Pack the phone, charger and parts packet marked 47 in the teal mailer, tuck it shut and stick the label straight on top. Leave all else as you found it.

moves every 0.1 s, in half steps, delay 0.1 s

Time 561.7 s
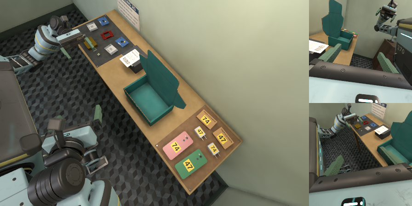C567 R441608285477553582595494530110e483631191 L413639370564508424424492436110e319676384

hold
B500499500
B500495501
B500490502
B500486503
B500481504
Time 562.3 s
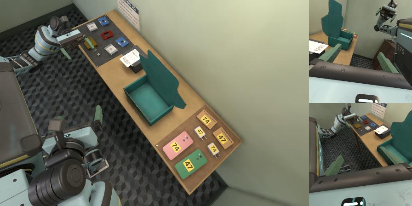C567 R442608284477553582595494531110e484631190 L414639368564508424424492435110e320676382

B500477504
B500474505
B500470506
B500467507
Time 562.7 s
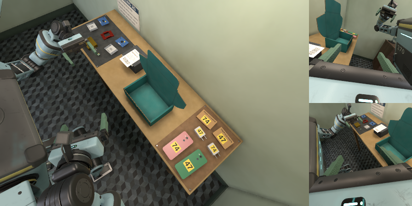C567 R447608278476553581595494532110e491631183 L417639362565508424425492435110e324676374

B500465507
B500465507
B500464507
B501463507
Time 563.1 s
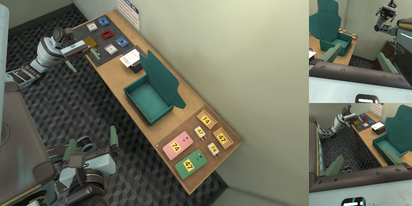C567 R456608267474553581594494534110e501631174 L425639350567508426426492433110e330676361

B501463507
B500464507
B500466507
B500468506
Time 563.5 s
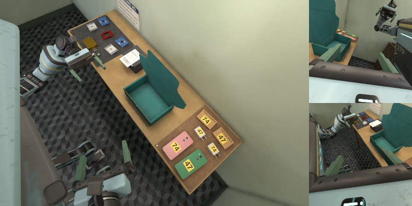C567 R466608256472553580593494536110e512631164 L432639339568508427428492431110e337676348

B500471506
B500474505
B500477504
B500481504
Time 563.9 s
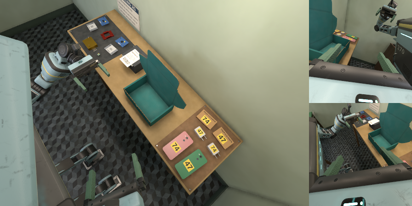C567 R473608247471553580592494538110e522631157 L438639329570508429429492430110e343676337

B500486503
B500490502
hold
hold
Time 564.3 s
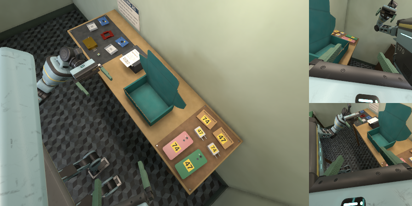C567 R477608243470553580592494538110e527631153 L442639325570508429430492429110e347676331

hold
hold
hold
hold
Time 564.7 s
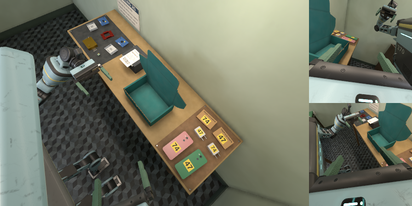C567 R477608243470553580592494538110e527631153 L442639325570508429430492429110e347676331

hold
L504502503502498499500
L508502507505496497500
L513504509510494498500
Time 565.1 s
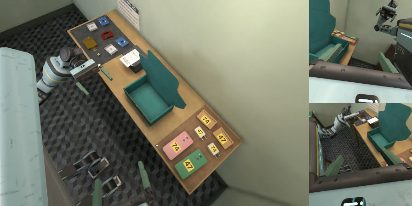C567 R477608243470553580592494538110e527631153 L442639325571508430430492429110e347676331

L518506516512490497500
L523506520515488495500
L527508525519486493500e502492508
L532508529523484492500
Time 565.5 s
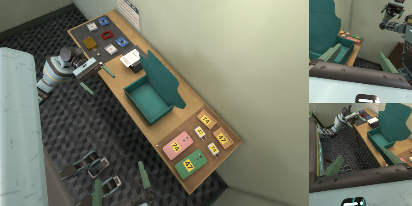C567 R477608243470553580592494538110e527631153 L446640328575512435435501424110e348675332

L534506535529480491500
L537506540533478491500
L538504546537478489500e504488514
L538500553541478487500e505484515
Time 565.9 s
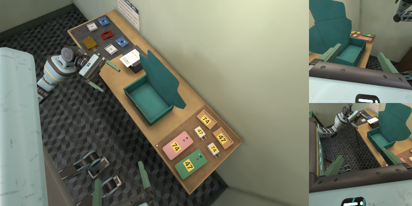C567 R477608243470553580592494538110e527631153 L453642335584518450447522418110e349674334

L538496557547476487500e507486514
L538490562552474484500e507486514
L535484563555474485500e507486514
L532476567561474484500e509484514
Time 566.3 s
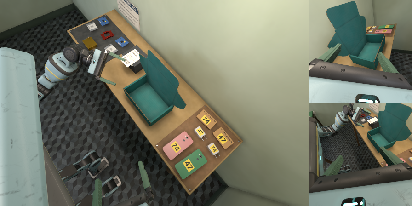C567 R477608243470553580592494538110e527631153 L462641347594522472465554424110e351671337

L528466569566474484500e509482514
L524458568570474484500e508482516
L519448564575476484500e508482516
L516440557579476485500e510482515
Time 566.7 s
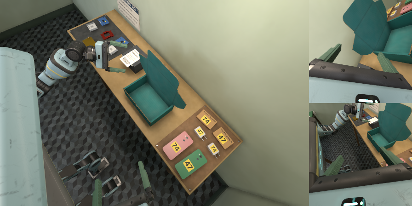C567 R477608243470553580592494538110e527631153 L468634362599516501486588455110e353667340

L512430549582476486500e509480514
L508424540584476486500e507478514
L503416530589476487500e507478514
L500412518597476489500e507478514
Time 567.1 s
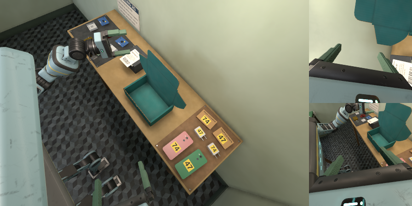C567 R477608243470553580592494538110e527631152 L471619373597497522500599514110e355662344

L494412507602476491500e503474516
L489408496609474492500e497470517
L483412484615474494500e493468514
L482418471617474495500e491468513
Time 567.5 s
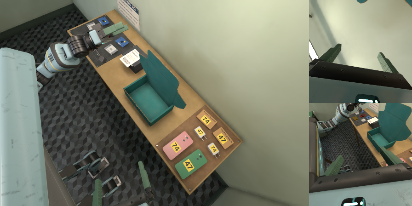C567 R477608243470553580592494538110e527631153 L471602375592472527500569573110e355656348

L484432457617474495500
L487450444615476496500
L489466439616478498500
L492486437615480500500
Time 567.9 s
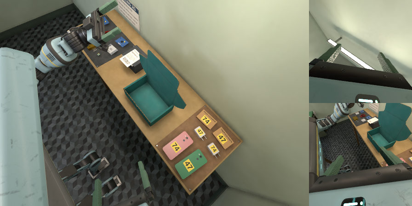C567 R477608243470553580592494538110e527631153 L467586367587451508483487598110e353649350

L495506438614480501500e486470507
L495524443612484502500e489476505
L497540451608488504500e486474504
L496552464605490506500
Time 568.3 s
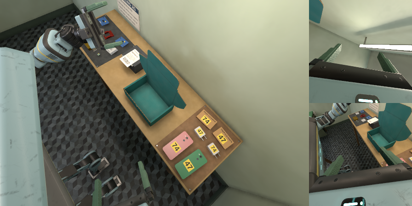C567 R477608243470553580592494539110e527631153 L465586352587458475471414541110e350642352

L495562476599494508500
L493570486594496511500
L490574498589498511500
L485576510584502513500
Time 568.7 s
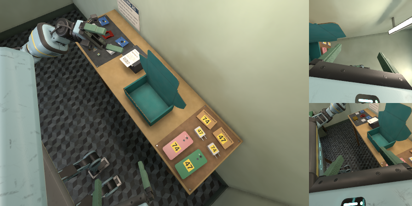C567 R477608243470553580592494538110e527631152 L464599347590489459475409468110e346636353

L481572520578502516500
L478570528572504517500
L473566533567504519500
L471560536558504519500
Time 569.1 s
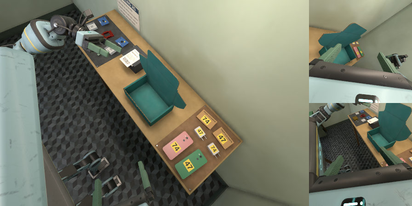C567 R477608243470553580592494538110e527631152 L460615350589523461481441422110e343632353

L470552539551506520500
L468548540547506520500
L470540539542504518500
L472534533535504517500
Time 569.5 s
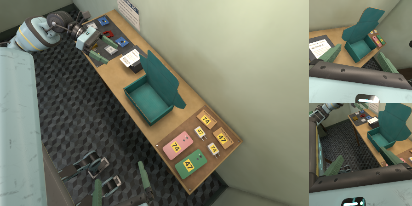C567 R477608243470553580592494538110e527631152 L453627359582549472483474405110e341629352

L474528530527504516500
L477522526522504514500
L481516520518502509500
L487510515512502506500
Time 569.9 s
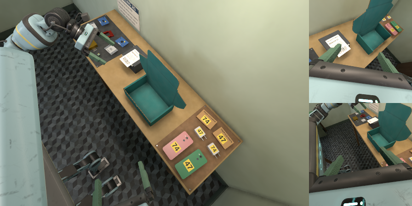C567 R477608243470553580592494538110e527631152 L448633366575564482481494402110e339627352

L493506508507502506500
hold
L500502500
hold
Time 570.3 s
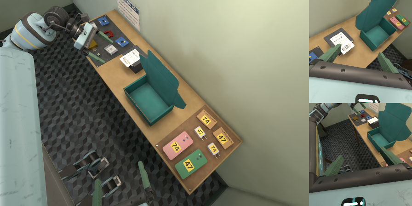C567 R477608243470553580592494538110e527631152 L446635368573567486480500402110e339627352

L500500500
hold
R515506504498506501500
R535514508496514502497
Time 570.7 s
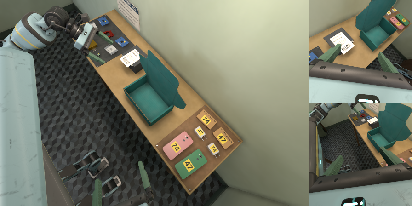C567 R477608243471553580592494538110e527631152 L446635368573567485480500402110e339627352

R559526512495524503500
R576538515493532503500
R583548516493536503500
R582550514493538503496
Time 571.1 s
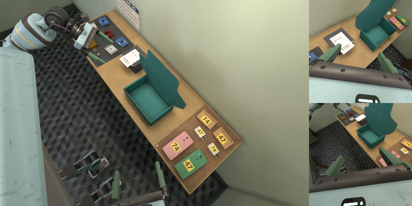C567 R489614246483555581597497523107e525632147 L446635368573567485480500402110e339627352

R579554513493538503500
R577556512493538503500
R571560510491536504500
R568562508491536504496
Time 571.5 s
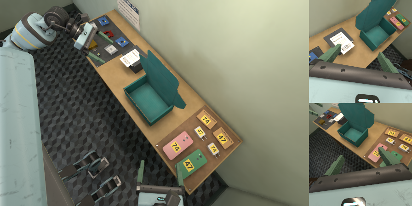C567 R508626249506560580600501492103e522634142 L446635368573567485480500402110e339627352

R564564505493538503500
R559564503492538502500
R552564502492538502500
R547564497491536504496
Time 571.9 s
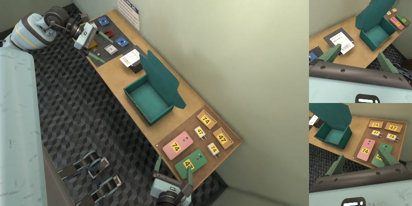C567 R522640250526565572593503464099e521638143 L446635368573567485480500402110e339627352

R543564493491536504500
R540564490493538503500
R536562487493538503500
R533558485491536504496
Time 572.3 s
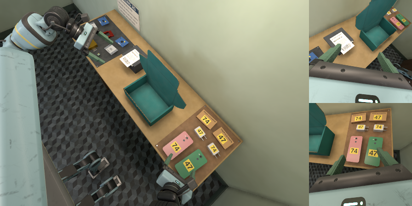C567 R531654249541570558580503440095e521645146 L446635368573567485480500402110e339627352

R541558487491536504500e500522524
R551556496493536503500e501524530
R547546500495530503500e501522530
R533534500494522501500
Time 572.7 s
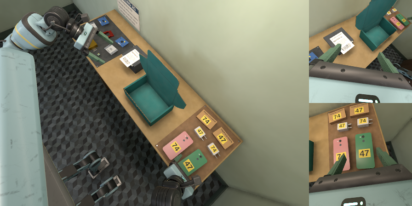C567 R541667247552574541561501421091e521650151 L446635368573567485480500402110e339627352

R520518499496514500500
hold
hold
hold
hold
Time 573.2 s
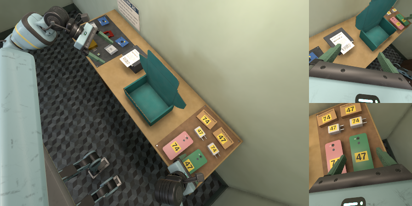C567 R544670247555576535554500416091e521653155 L446635368573567485480500402110e339627352

R505506502
R510514506
R514526511
R517532512
R513534509
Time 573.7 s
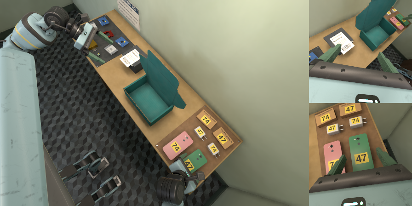C567 R546673249555575535554500416091e520654155 L446635368573567485480500402110e339627352

R509528505
R505522502
R504514503
hold
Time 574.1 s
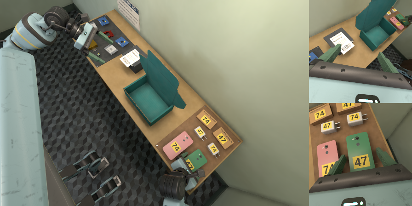C567 R548679250555576535554500416091e519656156 L446635368573567485480500402110e339627352

hold
R498500501500500500470
hold
R500500500
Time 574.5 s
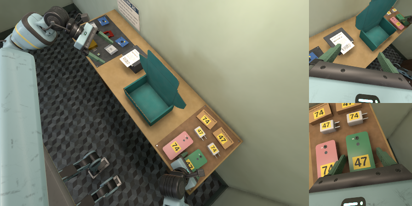C567 R549680250555575535554500416091e519656156 L446635368573567485480500402110e339627352

hold
hold
hold
R500482500500496500500
R498460501500492500500
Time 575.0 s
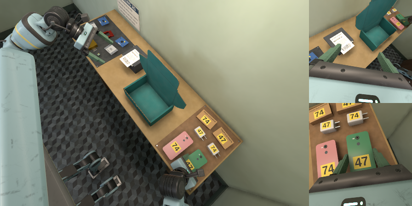C567 R549680250555575535554500416069e519656156 L446635368573567485480500402110e339627352

R494436510500484500500
R483426521500476500500
R468438540500468500500
R456460556501464502500
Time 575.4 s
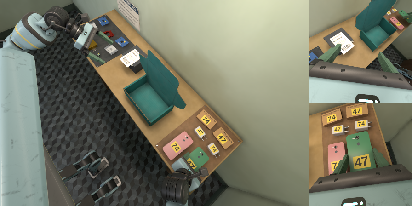C567 R547668252551576541563500423069e522652157 L446635368573567485480500402110e339627352

R450478563501462502500
R447482565502462499500e508496540
R446482563502462499500
R446480563500462500500
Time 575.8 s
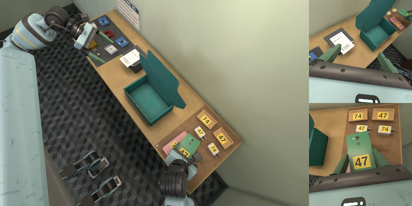C567 R536662265537576554582500443069e524651165 L446635368573567485480500402110e339627352

R446482563500462500500
R446484563500462500500
R446488563501464502500
R447488565501464502500
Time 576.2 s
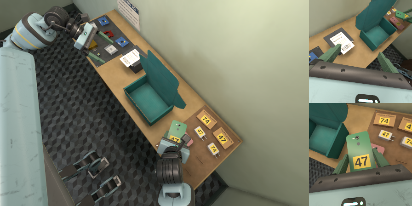C567 R524658279520576562595499470069e525651177 L446635368573567485480500402110e339627352

R449492564500462500500
R449494564500462500500
R449498564500462500500
R448498567502462499500
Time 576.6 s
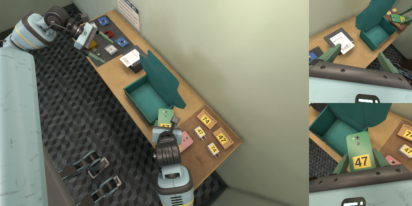C567 R513656293502576565600500497069e524650190 L446635368573567485480500402110e339627352

R448500567502464499500
R450500568501464502500
R455504572500462500500
R457504578500462500500
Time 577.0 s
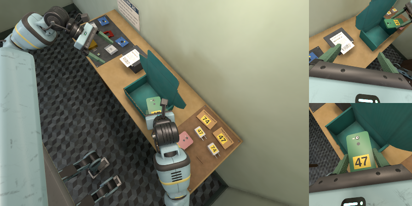C567 R503656306486576564597500522069e521649205 L446635368573567485480500402110e339627352

R457506582500464500500
R461508581500464500500
R469506566502470499500
R479504545502480499500
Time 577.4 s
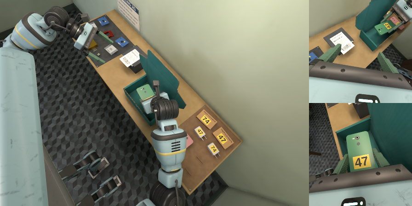C567 R493658326466576555585501552069e513644223 L446635368573567485480500402110e339627352

R491502522
R496498506500498500500
R500498500
hold
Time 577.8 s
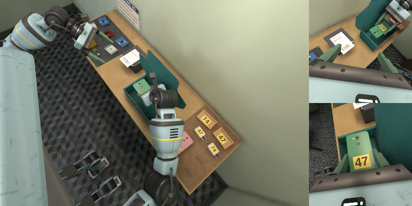C567 R490658332461576553580500560069e509641230 L446635368573567485480500402110e339627352

hold
R498518496
R497538495
R498562496
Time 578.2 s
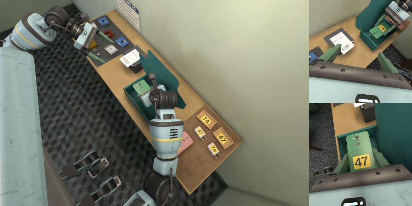C567 R489661332461576552580500560069e509642230 L446635368573567485480500402110e339627352

R498574496
R499572498
R500556500
R500536500
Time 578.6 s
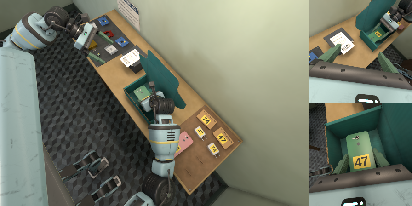C567 R489676331461576552580500560069e507649227 L446635368573567485480500402110e339627352

R500520500500498500512
R499508498
R499502498500500500500
hold
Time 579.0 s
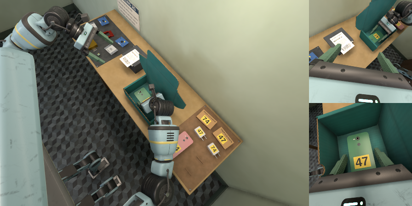C567 R489679332460575552580500560081e506652227 L446635368573567485480500402110e339627352

hold
hold
R500482500
R500458500
R501424502
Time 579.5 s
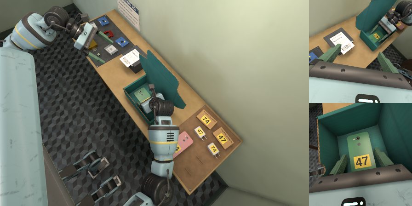C567 R489678331460575552580500560081e507651227 L446635368573567485480500402110e339627352

R504406498500502500500
R514406482500510500500
R528422462498518501500
R543450442498526501500
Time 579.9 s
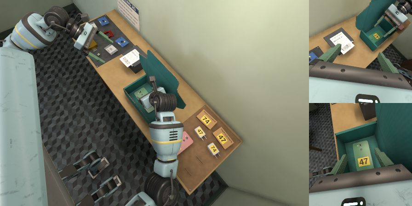C567 R490660330462576554582500558081e511643227 L446635368573567485480500402110e339627352

R551478429498532501500e540516430
R555494425498536501500
R556498427498536501503
R557500429498536501500
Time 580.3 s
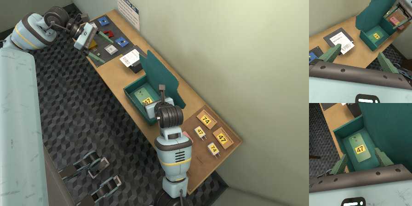C567 R501654315475576560593501537081e519644212 L446635368573567485480500402110e339627352

R559504428498536501500
R563506428497536499500
R563508432496534500505
R568508434496536502500
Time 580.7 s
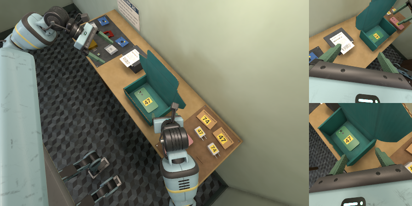C567 R514654300492577563599501510084e525646196 L446635368573567485480500402110e339627352

R571510440498536501503
R574512451497534499500
R579516462497536499504
R585516475498536501500
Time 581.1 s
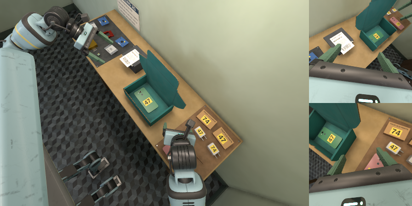C567 R529656287509578562599502484092e526647183 L446635368573567485480500402110e339627352

R591518486498536501503
R593520491497536499500
R591520492497536499503
R594518493497536499500
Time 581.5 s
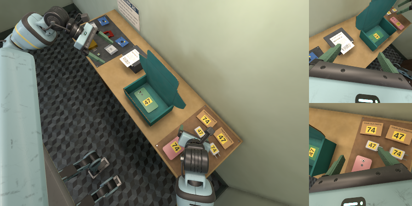C567 R549660283525579556590502457099e527646181 L446635368573567485480500402110e339627352

R591518492497536499503
R591518492497536499500
R593520491497536499503
R591518492497536499500
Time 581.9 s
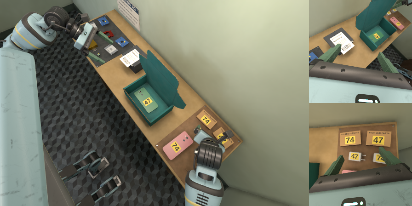C567 R566664281537580547578502437105e527645186 L446635368573567485480500402110e339627352

R589518491497534499500
R570512493499528498500
R547510496499520498500
R524504500499510498500
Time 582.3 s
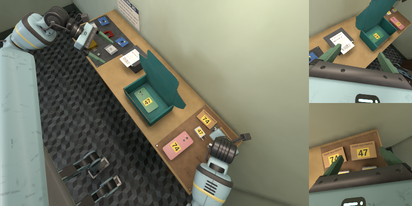C567 R587668279548581534557500418108e526642194 L446635368573567485480500402110e339627352

hold
R500500500500500500500
R500500500
hold
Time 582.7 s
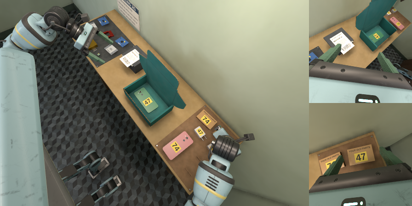C567 R591669279550581531553500415108e526642197 L446635368573567485480500402110e339627352

hold
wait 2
R504508505
R509518509
R511528515500498500500
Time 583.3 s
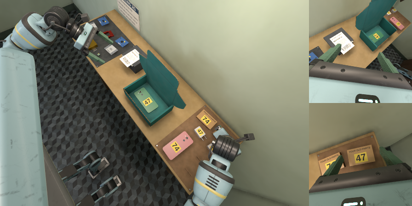C567 R591669280550581531553500415108e526642197 L446635368573567485480500402110e339627352

R514536515
R513538514500498500500
R509534509
R506524504
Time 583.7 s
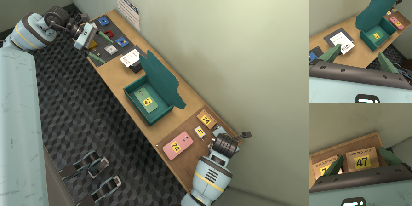C567 R594677283549581532554500416108e524643202 L446635368573567485480500402110e339627352

R503516501
hold
R500502500
R500502500500500500483
hold
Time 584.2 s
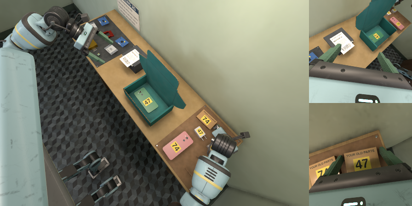C567 R595680283549581532554500416108e524644203 L446635368573567485480500402110e339627352

hold
hold
hold
hold
R498484496
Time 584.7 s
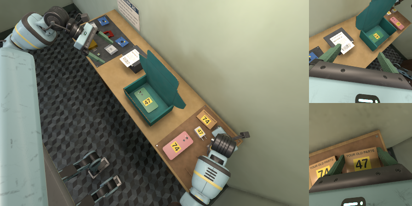C567 R595680284549581532555500416094e524644203 L446635368573567485480500402110e339627352

R493464494500498500500
R482438495
R467428491500496500500
R439438493500494500500
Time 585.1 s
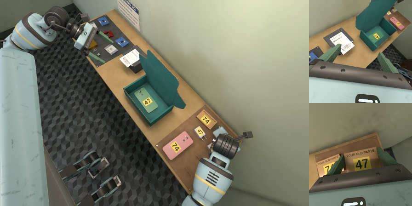C567 R592671282549581533556500417094e525642200 L446635368573567485480500402110e339627352

R413460495500492500500
R398476495500490500500
R395480494500488500500
R394482495501488502500
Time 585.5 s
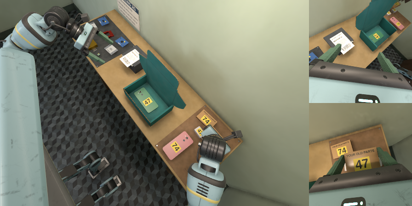C567 R576663281547581535560500420094e527643191 L446635368573567485480500402110e339627352

R392482496499490503500
R393482498499490503500
R394484501501490502500
R395486517500490500500
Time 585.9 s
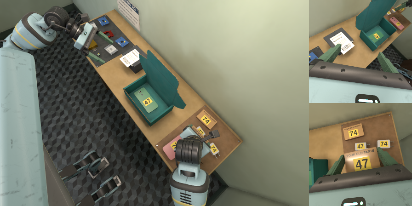C567 R550658279544581540567500426094e526645187 L446635368573567485480500402110e339627352

R402488536498488501500
R412490562499488503500
R426496577501490502500
R433498587500490500500
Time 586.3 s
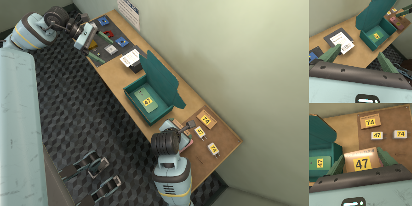C567 R532656286541581542572500431094e525646196 L446635368573567485480500402110e339627352

R438498589500488500500
R440498588500488500500
R439500591500490500500
R438504589500492500500
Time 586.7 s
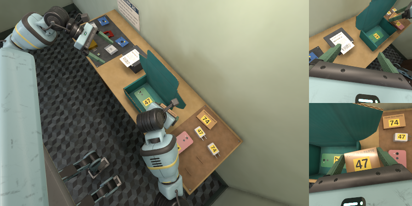C567 R517656308537581546578500438094e518645214 L446635368573567485480500402110e339627352

R438506589502490499500
R440506588502490499500
R443506585502492499500
R453504569500494500500
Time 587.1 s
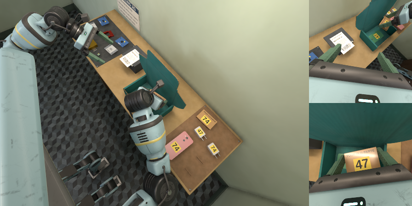C567 R503657327534581548582500443094e508641231 L446635368573567485480500402110e339627352

R468504549500494500500
R485502525
hold
hold
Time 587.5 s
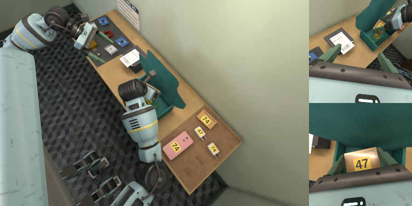C567 R497658336532581549584500445094e500638239 L446635368573567485480500402110e339627352

R500500500
hold
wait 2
R500514500
R499534498
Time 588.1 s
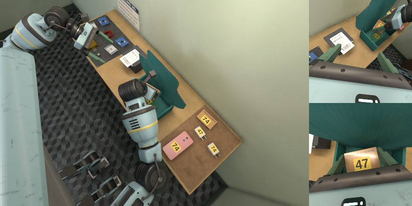C567 R497658336532581549584500446094e500639239 L446635368573567485480500402110e339627352

R501558497
R501572497
R499568498
R497550499e500518491
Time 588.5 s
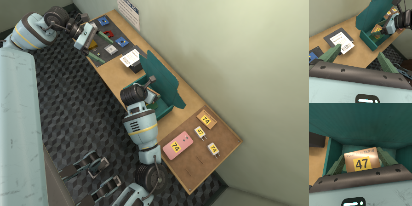C567 R498669336532581549584500445094e500645237 L446635368573567485480500402110e339627352

R500532500e506504493
R502520499500500500513e506496495
hold
hold
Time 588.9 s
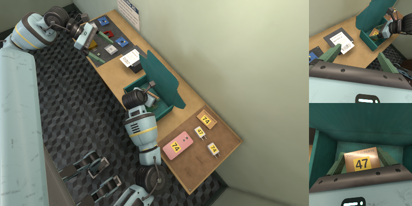C567 R497678336532581549584500445096e501647236 L446635368573567485480500402110e339627352

hold
hold
hold
R498476501
R500450500
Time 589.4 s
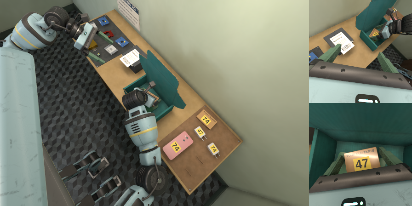C567 R497678336532581549584500445107e501646236 L446635368573567485480500402110e339627352

R501420497
R504408489500496500500
R515418462503486501500
R526446430504474500500
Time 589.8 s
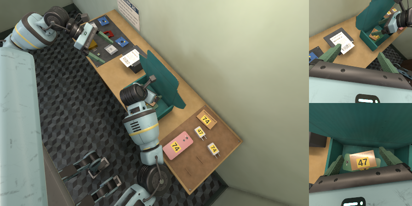C567 R497665335532581549584500446107e503639237 L446635368573567485480500402110e339627352

R535474410507468501500
R539490404507466501495
R545500403504464500500
R549502408504462500491
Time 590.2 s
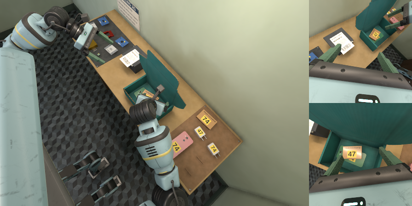C567 R504654317520578559594502466102e518641217 L446635368573567485480500402110e339627352

R557506411505462502500
R564510416505464502490
R571514422505464502500
R575516429505464502491
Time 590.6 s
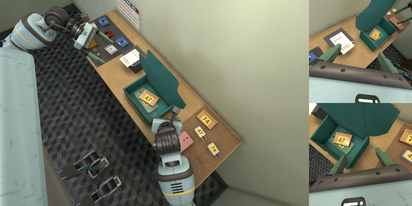C567 R516655298502576565600503493083e526644192 L446635368573567485480500402110e339627352

R582520445506464499500
R590526462506462499493
R592532479506464499500
R591532492504466500492
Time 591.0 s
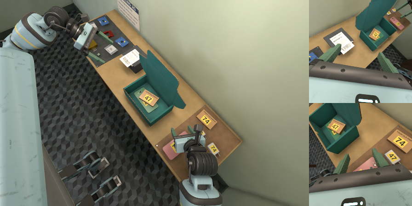C567 R534659285484572567598503521067e527645178 L446635368573567485480500402110e339627352

R581530499504470500500
R573526501504474500500
R565524498504476498497
R559520498504478498500
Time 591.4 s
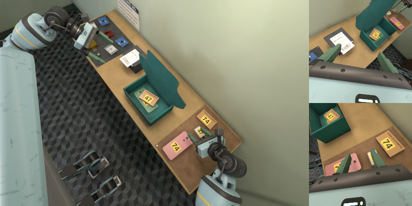C567 R552665285468569565590502543059e527644187 L446635368573567485480500402110e339627352

R548520499502482499500
R530514499
R511506499499498498500
hold
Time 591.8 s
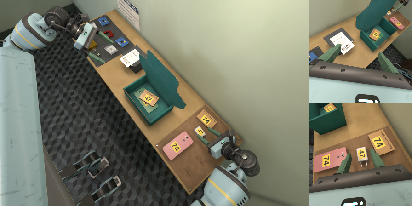C567 R563669285460568562584501554056e526637201 L446635368573567485480500402110e339627352

hold
R502500499500500500500
hold
hold
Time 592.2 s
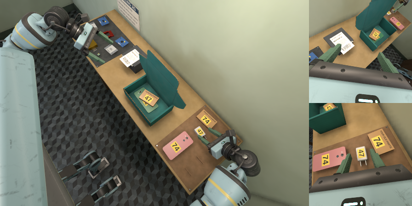C567 R563669284460568561584500554056e526637201 L446635368573567485480500402110e339627352

R494512507
R489526514
R487538515
R490540511
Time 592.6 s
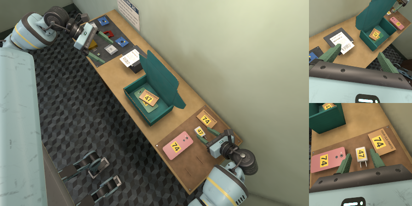C567 R562672286460568561584500554056e525638202 L446635368573567485480500402110e339627352

R493534508
R496524506
R499512503
hold
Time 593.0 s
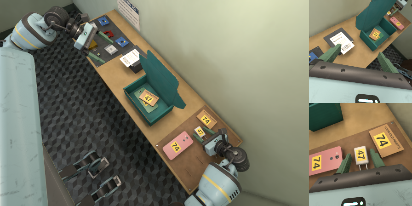C567 R560679288460568561584500554056e524641203 L446635368573567485480500402110e339627352

R500500500
R500500500500500500475
hold
hold
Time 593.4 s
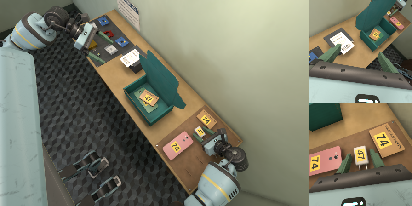C567 R560679288460568561584500554048e524642204 L446635368573567485480500402110e339627352

hold
hold
R500500500500500500494
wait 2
R496482497
R493460494
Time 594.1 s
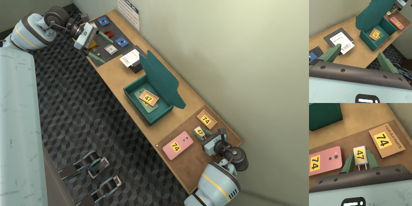C567 R560679288460568561584500554035e524642204 L446635368573567485480500402110e339627352

R482436491
R469424486
R446432479
R426450475
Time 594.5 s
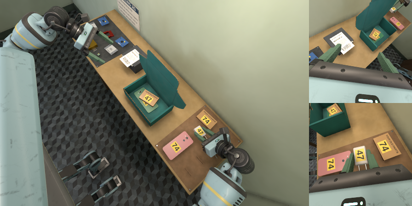C567 R556667286460568561584500554035e526641196 L446635368573567485480500402110e339627352

R409460481501498502500
R403464495
R406474525
R413484555500496500500
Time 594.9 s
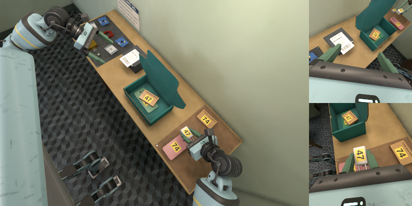C567 R537658282460568561584500555035e527644182 L446635368573567485480500402110e339627352

R419492576
R427494584
R432498585
R433500587
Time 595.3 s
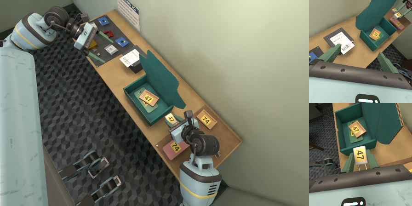C567 R518655299459569560583501556035e526645193 L446635368573567485480500402110e339627352

R433504587502498499500
R433506587
R433506587
R432506585
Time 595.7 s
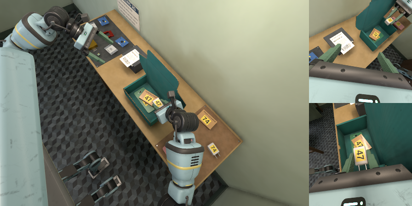C567 R503656318458568560582500557035e521644210 L446635368573567485480500402110e339627352

R444506569
R460504550
R480502527
R494500510
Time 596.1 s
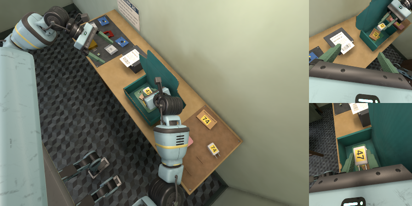C567 R492657332458568560582500557035e513642224 L446635368573567485480500402110e339627352

hold
hold
hold
R498512496
R495528494
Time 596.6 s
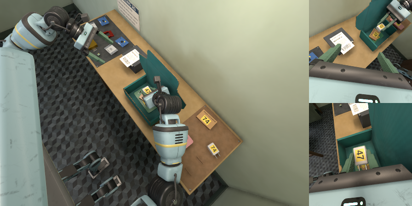C567 R492657332458568560582500557035e512642225 L446635368573567485480500402110e339627352

R496548495
R498560496
R499554498
R500538500
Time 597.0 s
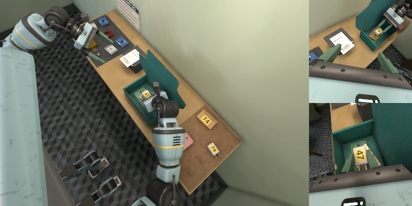C567 R491668331458568560582500557035e512647223 L446635368573567485480500402110e339627352

R500522500
R500512500500498500515
R500506500
R500502500500500500500
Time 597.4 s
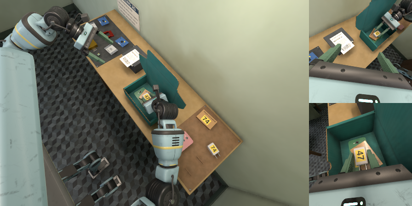C567 R491673331458568560582500558046e511650222 L446635368573567485480500402110e339627352

hold
hold
hold
R500478500 L510504502501506502494
R500454500 L521508503504512505482
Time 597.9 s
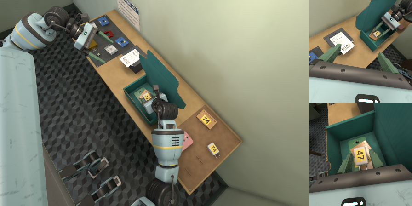C567 R491672331458568560582500557050e511650222 L446635368573567485480500402110e339627352

R506426493499500498500 L537512504507520510500
R516414482497500499497 L547516506510528515484
R537428456494498496500 L553518508510530515500
R554454432490498494500 L553518508510530515488
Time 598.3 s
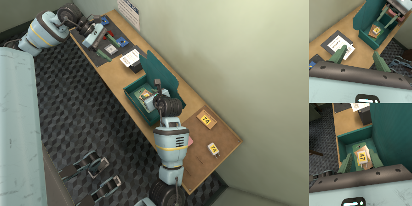C567 R494656328459569559582500558047e514643222 L454638369564574477463503407079e352629355

R562472420490496494500 L550518507510530515500
R564480416488496493495 L551518509510530515487
R564482416488496493500 L550518512510530515500
R567480417489496492497 L550516512510530515488
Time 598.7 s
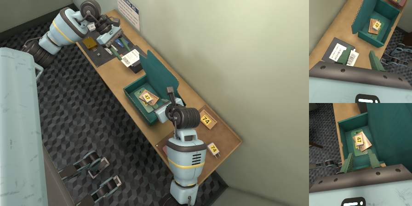C567 R507650311462576552581500559042e522637212 L465642372549582469442503418054e374628356

R574482423488496493500 L549516510510530515500
R580482435487496491500 L548516508510528515494
R587482474487496491500 L537514509508522512500
R591484510487498491496 L526510508506516508500
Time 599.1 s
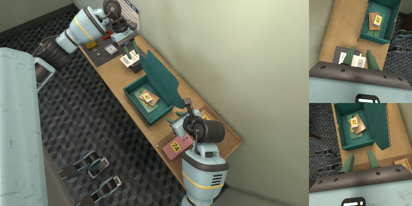C567 R524647295466583544579499561039e527632202 L476645374532588465425501433036e396620352

R571488528488498493500 L511506508504508505500
R547492529493498494500
R524498517
R507500506498500496500
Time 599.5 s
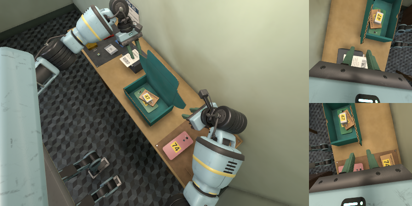C567 R538644300469587538578501563035e524622213 L478646375528590465422500438036e405616348

hold
hold
L500500500
hold
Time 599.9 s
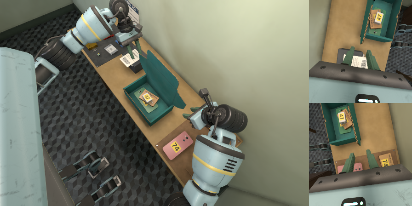C567 R538644301470588537578500563035e523621214 L478646375528590466422500437036e404616348

hold
R494504507500500500497 L506502493500500500496
R488506517500500500490 L512506488500500500490
R482510526 L518510482
R477510531500500500497 L523512478500500500496
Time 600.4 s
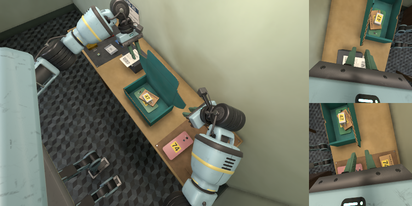C567 R537645302470588537578500563026e522621215 L479646374528590466422500437026e405617348

R479510526 L520510482
R486506518 L514506487
R494504510 L507504492
hold
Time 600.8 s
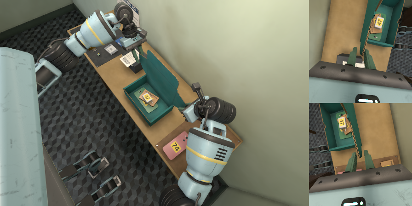C567 R533647308470588537578500563022e520621219 L483649369528590466422500437022e407618347

hold
R500500500500500500478 L500500500500500500478
hold
hold
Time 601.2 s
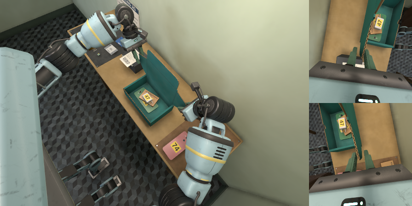C567 R532647308470588537578500563017e520621220 L484649369528590466422500437015e407619347

hold
hold
hold
R496500497500508500500 L497500499500492500500
R494500496500516500500 L495500498500484500500
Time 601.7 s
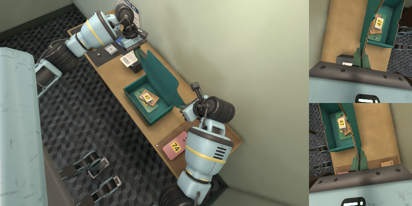C567 R532647308470588538578500563002e520621220 L484649369527590466422500437002e407619347

R490500494501524502500 L492498493500476500500
R487498491501532502500 L490498489500468500500
R485498492501534502500 L490498487499464498500
R484498494501534502500 L490498487499464498500
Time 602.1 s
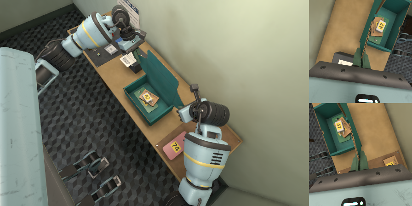C567 R530647307477588542588500548002e523624213 L482649367533590471434500425002e399622351

R484500494501536502500e508516480 L491500486499464498500
R482500495501536502500 L493500486499464498500
R483498497500536500500 L493498486500464500500
R484498499500536500500 L495498485498464501500
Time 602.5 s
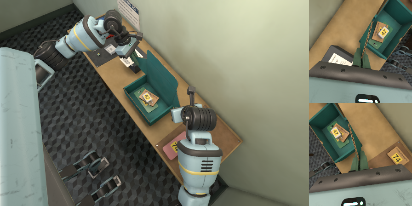C567 R527647305489587547597500523002e525628208 L480649364540590481457500410002e390626354

R482500500500536500500 L497500484498464501500
R482500500500536500500 L497500484500464500500
R483500501500534500500 L499498483500464500500
R484498503498536501500 L499498483500464500500e488494503
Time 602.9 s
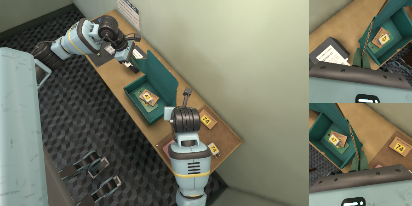C567 R523647305502587549600500496002e526628207 L479649361543590492482500402002e385627355

R482500504500536500500 L500500482499464498500
R480500505502534499500 L500500482501466497500
R479502503503534496500 L499500480502466495500
R479502503506534493500 L499502479505466491500
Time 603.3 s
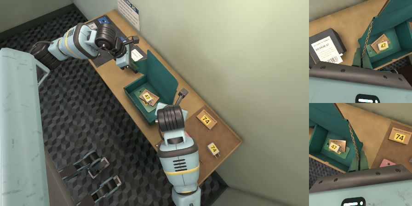C567 R520647306515587547595500469002e525628209 L479649357544590505510500400002e383627355

R479506503507532492500 L499504479506466488500
R480506505507532492500 L501506479506468488500
R481508507508532494500 L504506480504468489500
R481508507510532493500 L504506480503468488500
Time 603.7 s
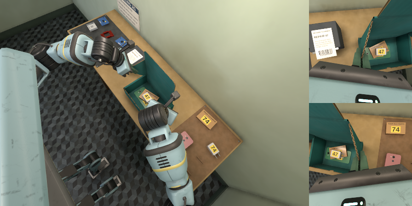C567 R516648306532583546584497446002e523628213 L478650353547586520536503407002e382628355

R478508506514530491500 L501510479507470486500
R478510506515528489500 L501512479507472483500
R480512505516526488500e488498521 L501514479508474480500
R483514506518524487500e491486518 L500514482508476480500
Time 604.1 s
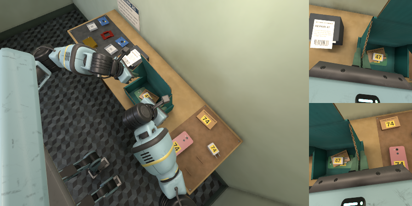C567 R512650307548576544568499427002e520630218 L479652349549579536557501418002e383631355

R484516503521520483500e493484514 L499518483511482477500
R487518500521512479500e497486508 L498520486515490475500
R489522496519500475500e502486499 L493524490519498475500
R490520494516492473500e507482492 L492524493523506478500
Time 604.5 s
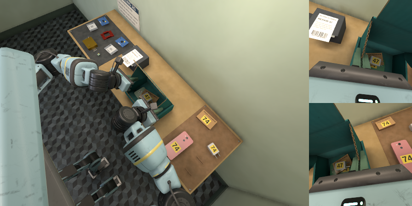C567 R509653307563563546556504417002e519628220 L478655346556566550569496427002e382637354

R494518492511490477500e506482493 L492520497522510485500
R496512495507492483500e503488496 L495516498515508490500
R497504499502494490500e500492500 L497508499509506496500
R498502501
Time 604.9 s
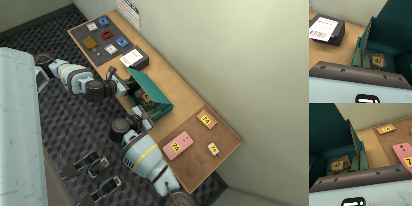C567 R508657306570547554560502420002e520624219 L476659345566551555565497424002e375642354

hold
R499500503
L501502497503500501514
hold
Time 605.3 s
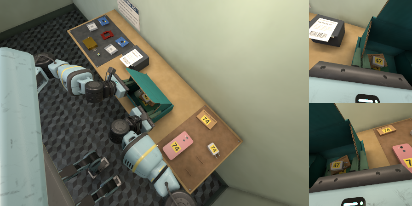C567 R508657306570546555561502421002e521624219 L476659345567550555565498424003e374642354

hold
L501502502
L497502499
L482500486
L464496475500502500500
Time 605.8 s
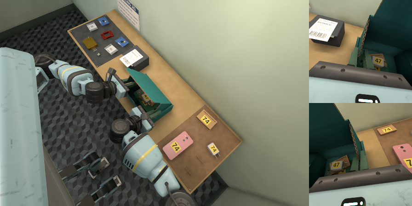C567 R507657306570546555561501421002e521624219 L476659345567549556565499424016e374642353

L449480482500512504500
L441464497502524508500
L444450513503530512500e403434511
L455446521504534514503
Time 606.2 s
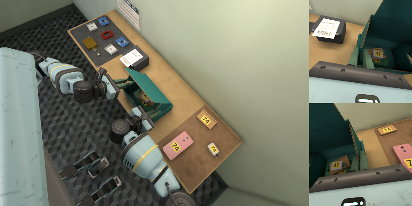C567 R507657306569546555562501421002e521624218 L466655342570551549557501418016e363638355

L473444522503536512500
L489444519503536512505
L507446514503536512500
L520446510503536512505
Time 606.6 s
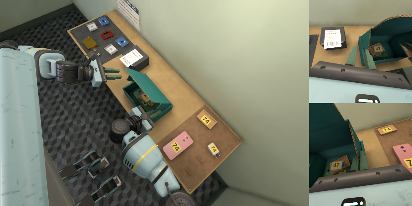C567 R507657306569546555562501421002e521624218 L460645345575556534537507407023e347626355

L529448506503536512500
L533448504503536512505
L533448504503536512500
L533450504505536511505
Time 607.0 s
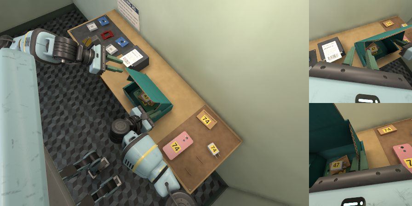C567 R507657306569546555562501421002e521624218 L465632348577563512506512401033e352621356

L533454504505536511500
L534456502503536512504
L536466492503536512500
L539478484505536511504
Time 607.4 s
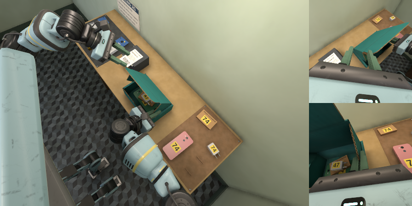C567 R507657306569546555562501421002e521624218 L473621348572569493478513403042e365617357

L542490478506536513500e574478493
L544500472506536513504e573482490
L546508467503536512500e575486486
L548516462503534512504
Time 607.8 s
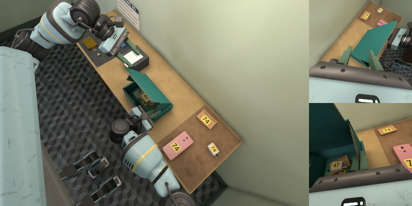C567 R507657306569546555562501421002e520624218 L482618344562575477451514414050e381613356

L548514462505534511500
L546514462505534511500
L536512469504528509500
L525510477503520505500
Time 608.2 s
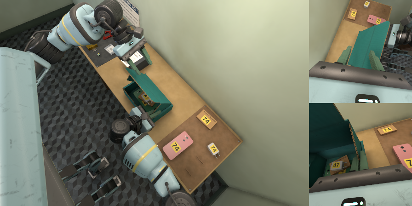C567 R507657306569547555562501421002e521624218 L492621336547581464429511430054e398610351

L513504490502510504500
L504502498501502502503
hold
hold
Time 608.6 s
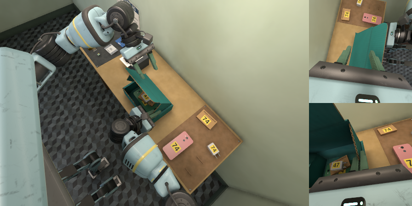C567 R507657306569546555562501421002e521624218 L495622333541583461422509438057e404609348

hold
hold
L495502498
L487506495498500501500
L478512491
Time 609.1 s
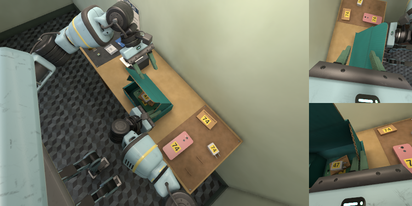C567 R507657306569546555562501421002e521624218 L495622333541583461423509437057e404610348

L473518486498502501500
L475522485
L478526486
L481532487
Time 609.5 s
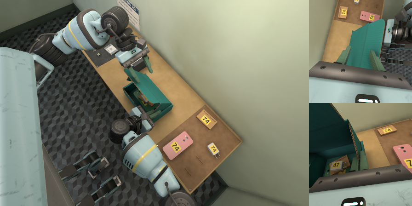C567 R507657306570545555562501421002e520624219 L490625330541582460422508438056e399613351

L482536486
L486540489
L489542492
L496542497
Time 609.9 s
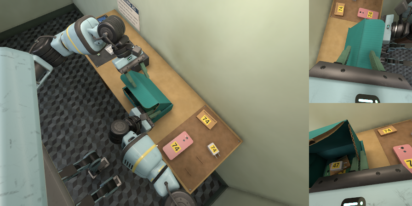C567 R507657306570545556562501422002e520624219 L487632328541582460423508437056e394617353

L504544503501500502496
L511542508
L515542513501500502491
L515534513
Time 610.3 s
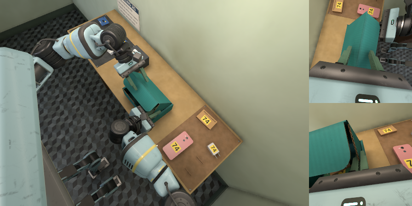C567 R507657306570545555562501421002e520624219 L487639328541582460423508437052e393621353

L512524512
L508514507
L504508503502500499500
hold
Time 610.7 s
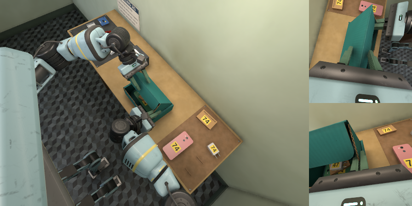C567 R508658306570546554561500421002e520624219 L489643330540582460422507437046e395622352

hold
hold
R500498500504500498514
hold
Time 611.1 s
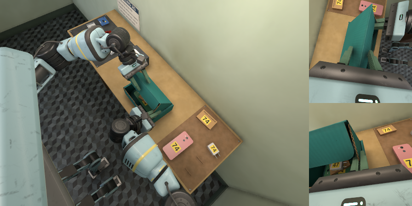C567 R508657306570547554561501421002e520624219 L489643330540582460422507438046e395623352

hold
L503504501500500500497
R489502492e501490502 L503504501500500500496
R473500480e497476508 L501504502500500500490
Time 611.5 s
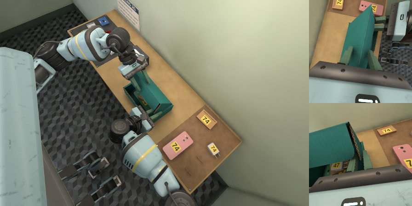C567 R507657306570545555561501421016e520624219 L489643330541582460422508437045e395623352

R470496465498494501500e506460493
R480496450496482502500e520448462 L500502500501500502507
R498496444495472503504e537456425
R514496451493466503500e539472404
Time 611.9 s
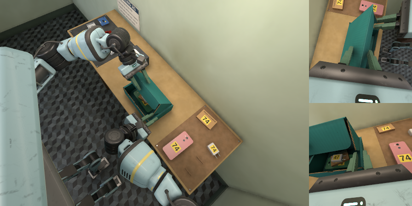C567 R502656297565546561568500427016e522616216 L489644330540582460422508438046e395623352

R523494465491464504500 L500506500503500496500
R523488478491464504500 L496510497506500490500
R522490490491464504500 L490518494512500483500
R522488496493462503500 L486526489520500477500
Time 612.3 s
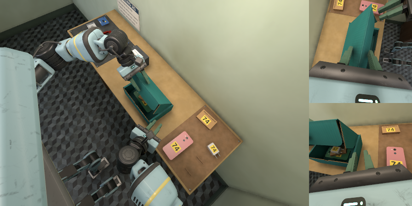C567 R506655290545552572585499448020e529611195 L488645329544582463423514438046e393623353

R523486498493464503503 L483532488523500474500
R522486496491464504500e499470438 L483536488524500471500e441518510
R519486498494466505500e497466451 L484538490524500471500e442520508
R515490499495474504500 L487538491524500471500
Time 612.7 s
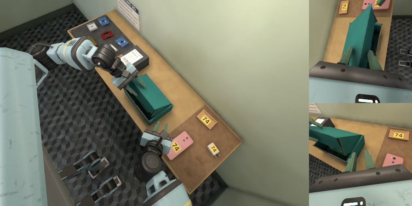C567 R511652289523557579596499473023e531606179 L485651326561576476429539442046e381628355

R509494500498484501500 L489536492521500474500
L491528495516500482500
L495518498510500489500
hold
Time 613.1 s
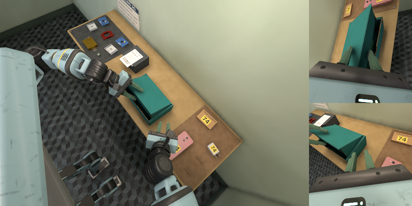C567 R512651289514558580598500482023e530603174 L483657324573567486437558449047e372633356

R501500502 L500504500
hold
R500500500
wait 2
R500500504498492501500 L498504501496502506500
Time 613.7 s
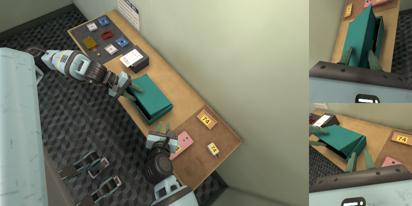C567 R512650289515558580598500482023e530603174 L482657324574566487438559449047e371634356

R502500510496484500503 L497506499491502513505
R503498516496476500500 L494508496485500520500
R502498519496470500500 L493508494481500525505
R505496520496468500500 L493508494477502526500
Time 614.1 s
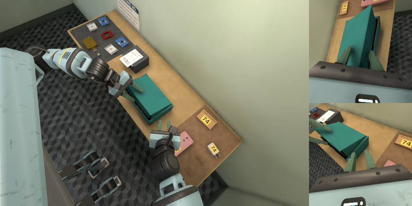C567 R513650291504561579600499496026e529600175 L481658324566572481432548445058e372633356

R505494520495470498500e495480518 L493508494479502526500
R504496518495470498500e504516514 L493510494478502524500
R502498519493468499500e511546515 L492514493475502523500
R502498519493466499500e512558521 L492522493475502521500
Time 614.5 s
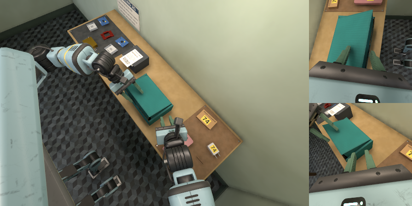C567 R514649295486564576598499519026e529597178 L480659323553578467424526440058e377632356

R502496519496464500500e508550527 L493530494476502516503
R502498514496468500500 L496532497480502509500
R502498513497474499500 L497526499486500504500
R500500509497484499500 L499518498493500503500
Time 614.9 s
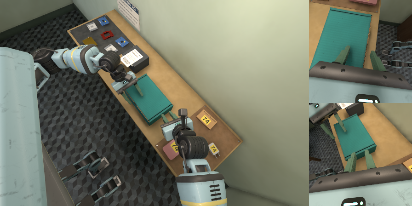C567 R514648299469566568591500542026e531607184 L479665322545577454422510439061e379634355

hold
R500500500500498500500
hold
hold
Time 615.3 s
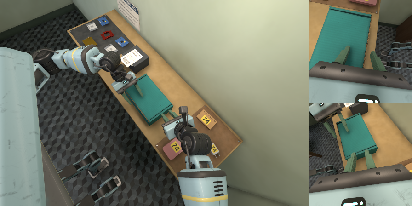C567 R514648300465567566588500547026e531609187 L479665322545576453422509438061e379636354

hold
L498488501
L497466504502498504495
L491450522512494497500
L480454543525490492492
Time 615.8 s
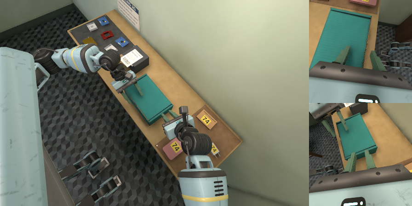C567 R514648300465567566588500547026e531609187 L478662322545577454422508438060e379634355

L474472557532486489500
L475492559534486488496
L475500559535486490500
L474500557533486491497e453484503
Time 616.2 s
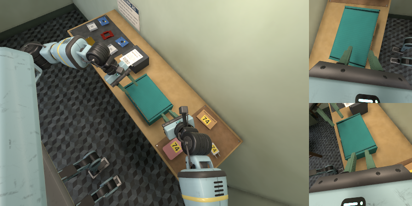C567 R514648300465567566588500547026e531609187 L473656333554581476429528435048e370629356

L474500557532486489500e452486501
L472502558532486489497
L472500558534484488500
L472504558535484490497
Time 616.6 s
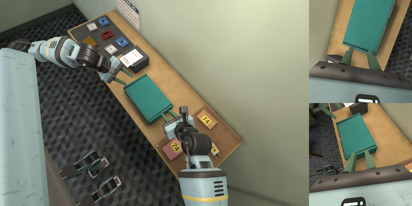C567 R514648300465567566588500547026e531609187 L468656346562579502439549438042e360626357

L474506557533486491500
L474508557533486491500
L472512558534486488500
L471514556534486488497
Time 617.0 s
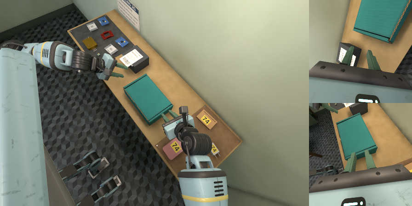C567 R514648300465567566588500547026e531609187 L462657358566570529450569447039e351627355

L469516557535486490500
L472516553533486491500
L477512544527488492500
L484506532519492493500
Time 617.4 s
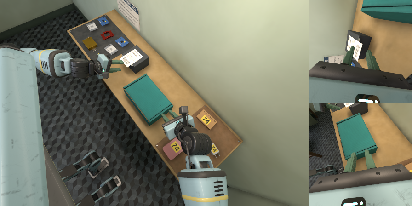C567 R514648300465567566588500547026e531609187 L456660369567556549460583460036e344630353

L492504515510496498500
hold
hold
L500500500
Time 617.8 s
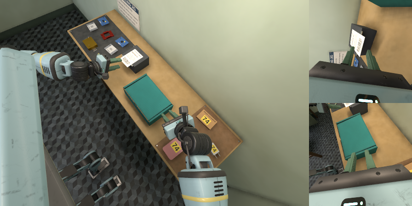C567 R514648300465567566588500547026e531609187 L453661374566547559465588469036e342631352

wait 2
L509504509e508496503
L518508518500498500496
L525512524
L527514525
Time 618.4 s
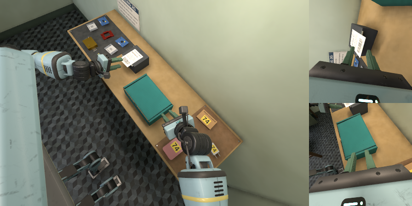C567 R514648300465567566588500547026e531609187 L455662376566547559465588468032e344631353

L521512521
L516508515502500499478
L508500507
L504494505500500500481
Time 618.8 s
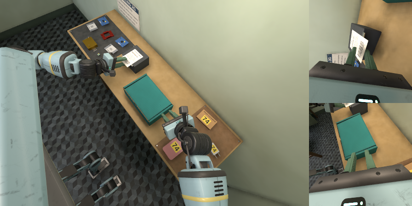C567 R514648300465567566588500547026e531609187 L460665381565547559465588468019e348633354

L502490504
L501498502
hold
hold
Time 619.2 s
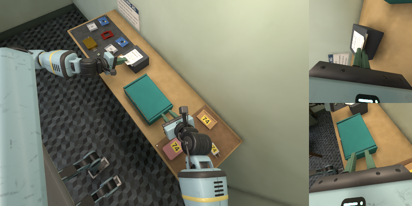C567 R514648300465567566588500547026e531609187 L461663381566547559466588469000e349633354

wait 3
L501500502
hold
L499500503
hold
hold
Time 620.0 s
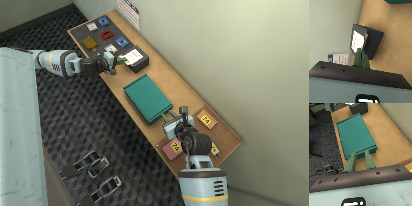C567 R514648300465567566588500547026e531609187 L461663381566547559465588468000e349633354

L502488504
L504474503
L507452497
L512440483500502500500
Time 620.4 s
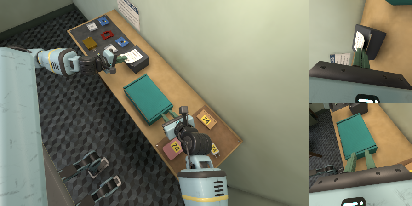C567 R514648300465567566588500547026e531609187 L461659382565547559465588468000e349632354

L518430463
L523432447e531478510
L535458426500502500500e549488510
L546484410500504500500e563504508
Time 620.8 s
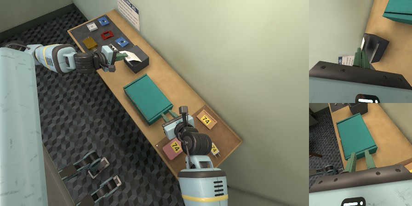C567 R514648300465567566588500547026e531609187 L465645373566547559465588469000e353628356

L552498400e578514505
L552504400500502500500e589514500
L552506400500504500500
L552506400500504500500
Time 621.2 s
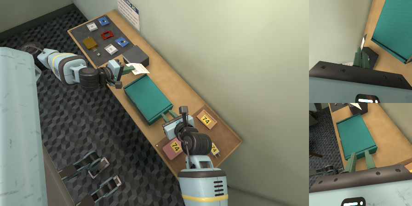C567 R514648300465567566588500547026e531609187 L476645351568547557464588470000e370630356

L551504398500504500500
L550504401
L542504420500502500500
L529504444500502500500e555500481
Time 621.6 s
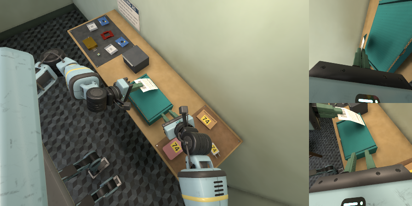C567 R514648300465567566588500547026e531609187 L487646330569547555463588471000e392633352

L513500472
L505500491
hold
hold
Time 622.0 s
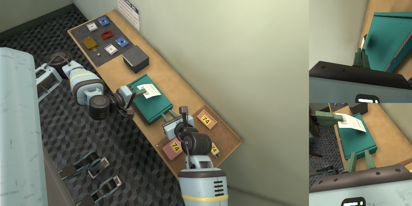C567 R514648300465567566588500547026e531609187 L490646325569547555463588471000e400633349

hold
R493504517500498500500 L498508501
R483510539499494498496 L496518500
R469518566499490498500 L493530499
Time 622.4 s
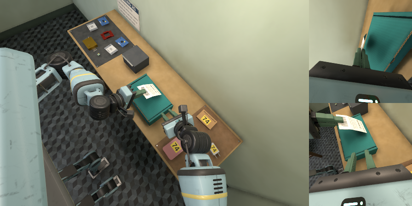C567 R513649302464567565588500548026e530609188 L490647325569547555463588471000e399634349

R462520582499490498495 L492538497
R458524589498488496500 L490538494
R459522590498488496496 L488534493e495496503
R458524589499488498500 L488532493e497474508
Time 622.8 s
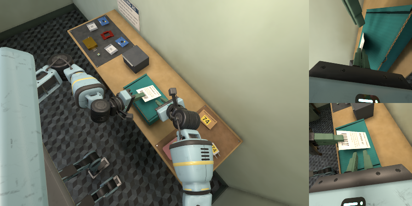C567 R505653320460568561583499556013e526612206 L488655324569547555463588471000e398638349

R462526582499488498500 L490528494e500464509
R475532554499492498500 L495522494e503472505
R488534526 L496516495e502480504
R498530505 Le501490502
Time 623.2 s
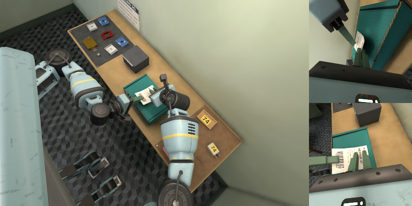C567 R498660335456569557579499562013e516618226 L486661323569547555463588471000e398632350

R500518500
R500512500
hold
hold
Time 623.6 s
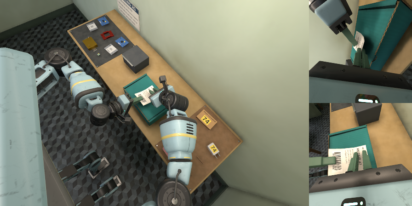C567 R498662335456569558579498561013e516620226 L486661322569547555463588471000e398631350

R501510497497500499500
hold
L500500500500500500513
hold
hold
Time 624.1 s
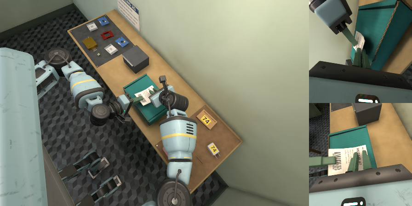C567 R498662335457569558579498561013e516620226 L485661322569547555463588471009e398631350

hold
L496500497
L491500491
L481496487
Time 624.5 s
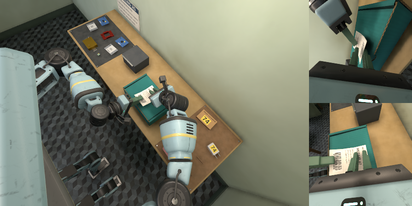C567 R498662335457569558579498561013e516620226 L485661322569547555463588471013e398631350

L469490486e493490503
L463478502500502500512
L468466531500508500500
R499504498 L470460558500516500525
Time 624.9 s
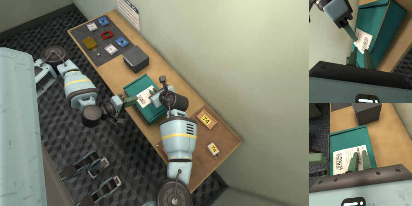C567 R498662335457569558579498561013e516620226 L478658321570547554463588472025e395629352

R496494497 L472462575500522500500
R481486487496500502511 L474462585500528500525
R456480468495500504500 L473464584501530502500
R449492458496500506507e523476465 L472462582501528502524
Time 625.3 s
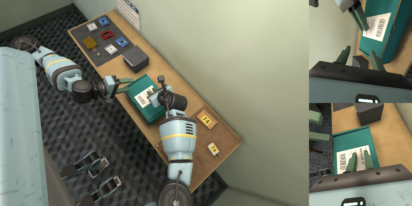C567 R495660333456570557579500561024e516618225 L472649337578547541458588478064e369622357

R459508464 L471462584500528500500
R474520477497500504500 L472464582500528500524e412474482
R487518491 L474466576500526500500
R496514497 L477468568500524500514
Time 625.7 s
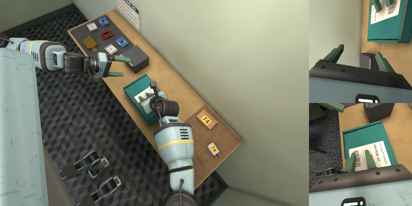C567 R487662326454569555579504561028e520615219 L466641355585547524455588487101e346617355

R499508498 L481476553500518500500
R499508498501500497500 L489484536500512500500
R500508500506500490500 L495494518500508500500
R502506499510498484500
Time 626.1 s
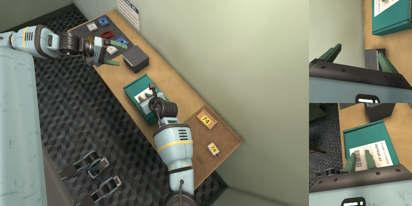C567 R487662326455569557579501561028e520616219 L463636365587547513454588493110e339614352

hold
R500506500501500497500 L502500499
hold
hold
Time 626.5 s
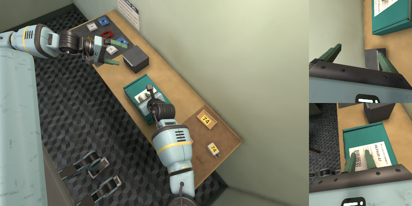C567 R487662326459569560579494561028e521614218 L463636365588547512454588493110e339614352

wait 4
R502490499499500498507
R505472496499500498525
R516452477
R528446456500500500521 L499500498
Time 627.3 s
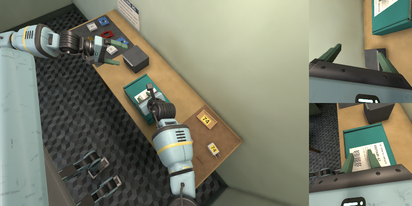C567 R487661326459569559579494561041e521612217 L463637365588547512454588493110e339614352

R540446439
R544458430500500500520
R548460428
R546462429500500500520
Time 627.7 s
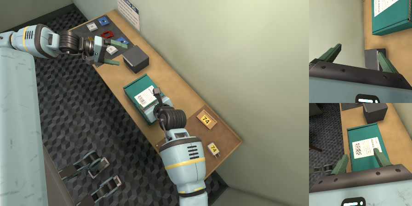C567 R495649313460569560579493561083e526607204 L463636365588547512454588493110e339614352

R545462428e514484427
R543464431498498501510
R534472446
R523482465
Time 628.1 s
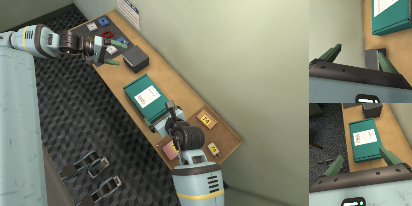C567 R504641298460569560579493561110e530604188 L463636365588547512454588493110e339614352

R510492484
R503498496500500500500
hold
hold
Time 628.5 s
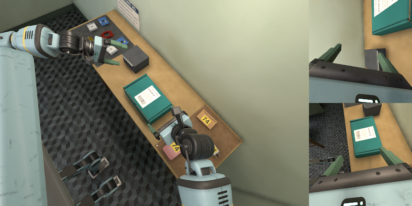C567 R507638293459569559579494562110e530604183 L463637365588547512454588493110e339614352

hold
hold
hold
hold
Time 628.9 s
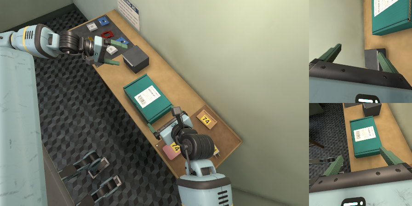C567 R508638293459569559579494562110e530604183 L463637365588547512454588493110e339614352

hold
hold
hold
hold
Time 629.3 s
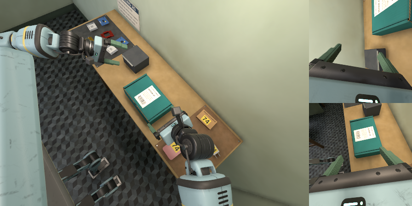C567 R508638293459569559579494562110e530604183 L463637365588547512454588493110e339614352

done
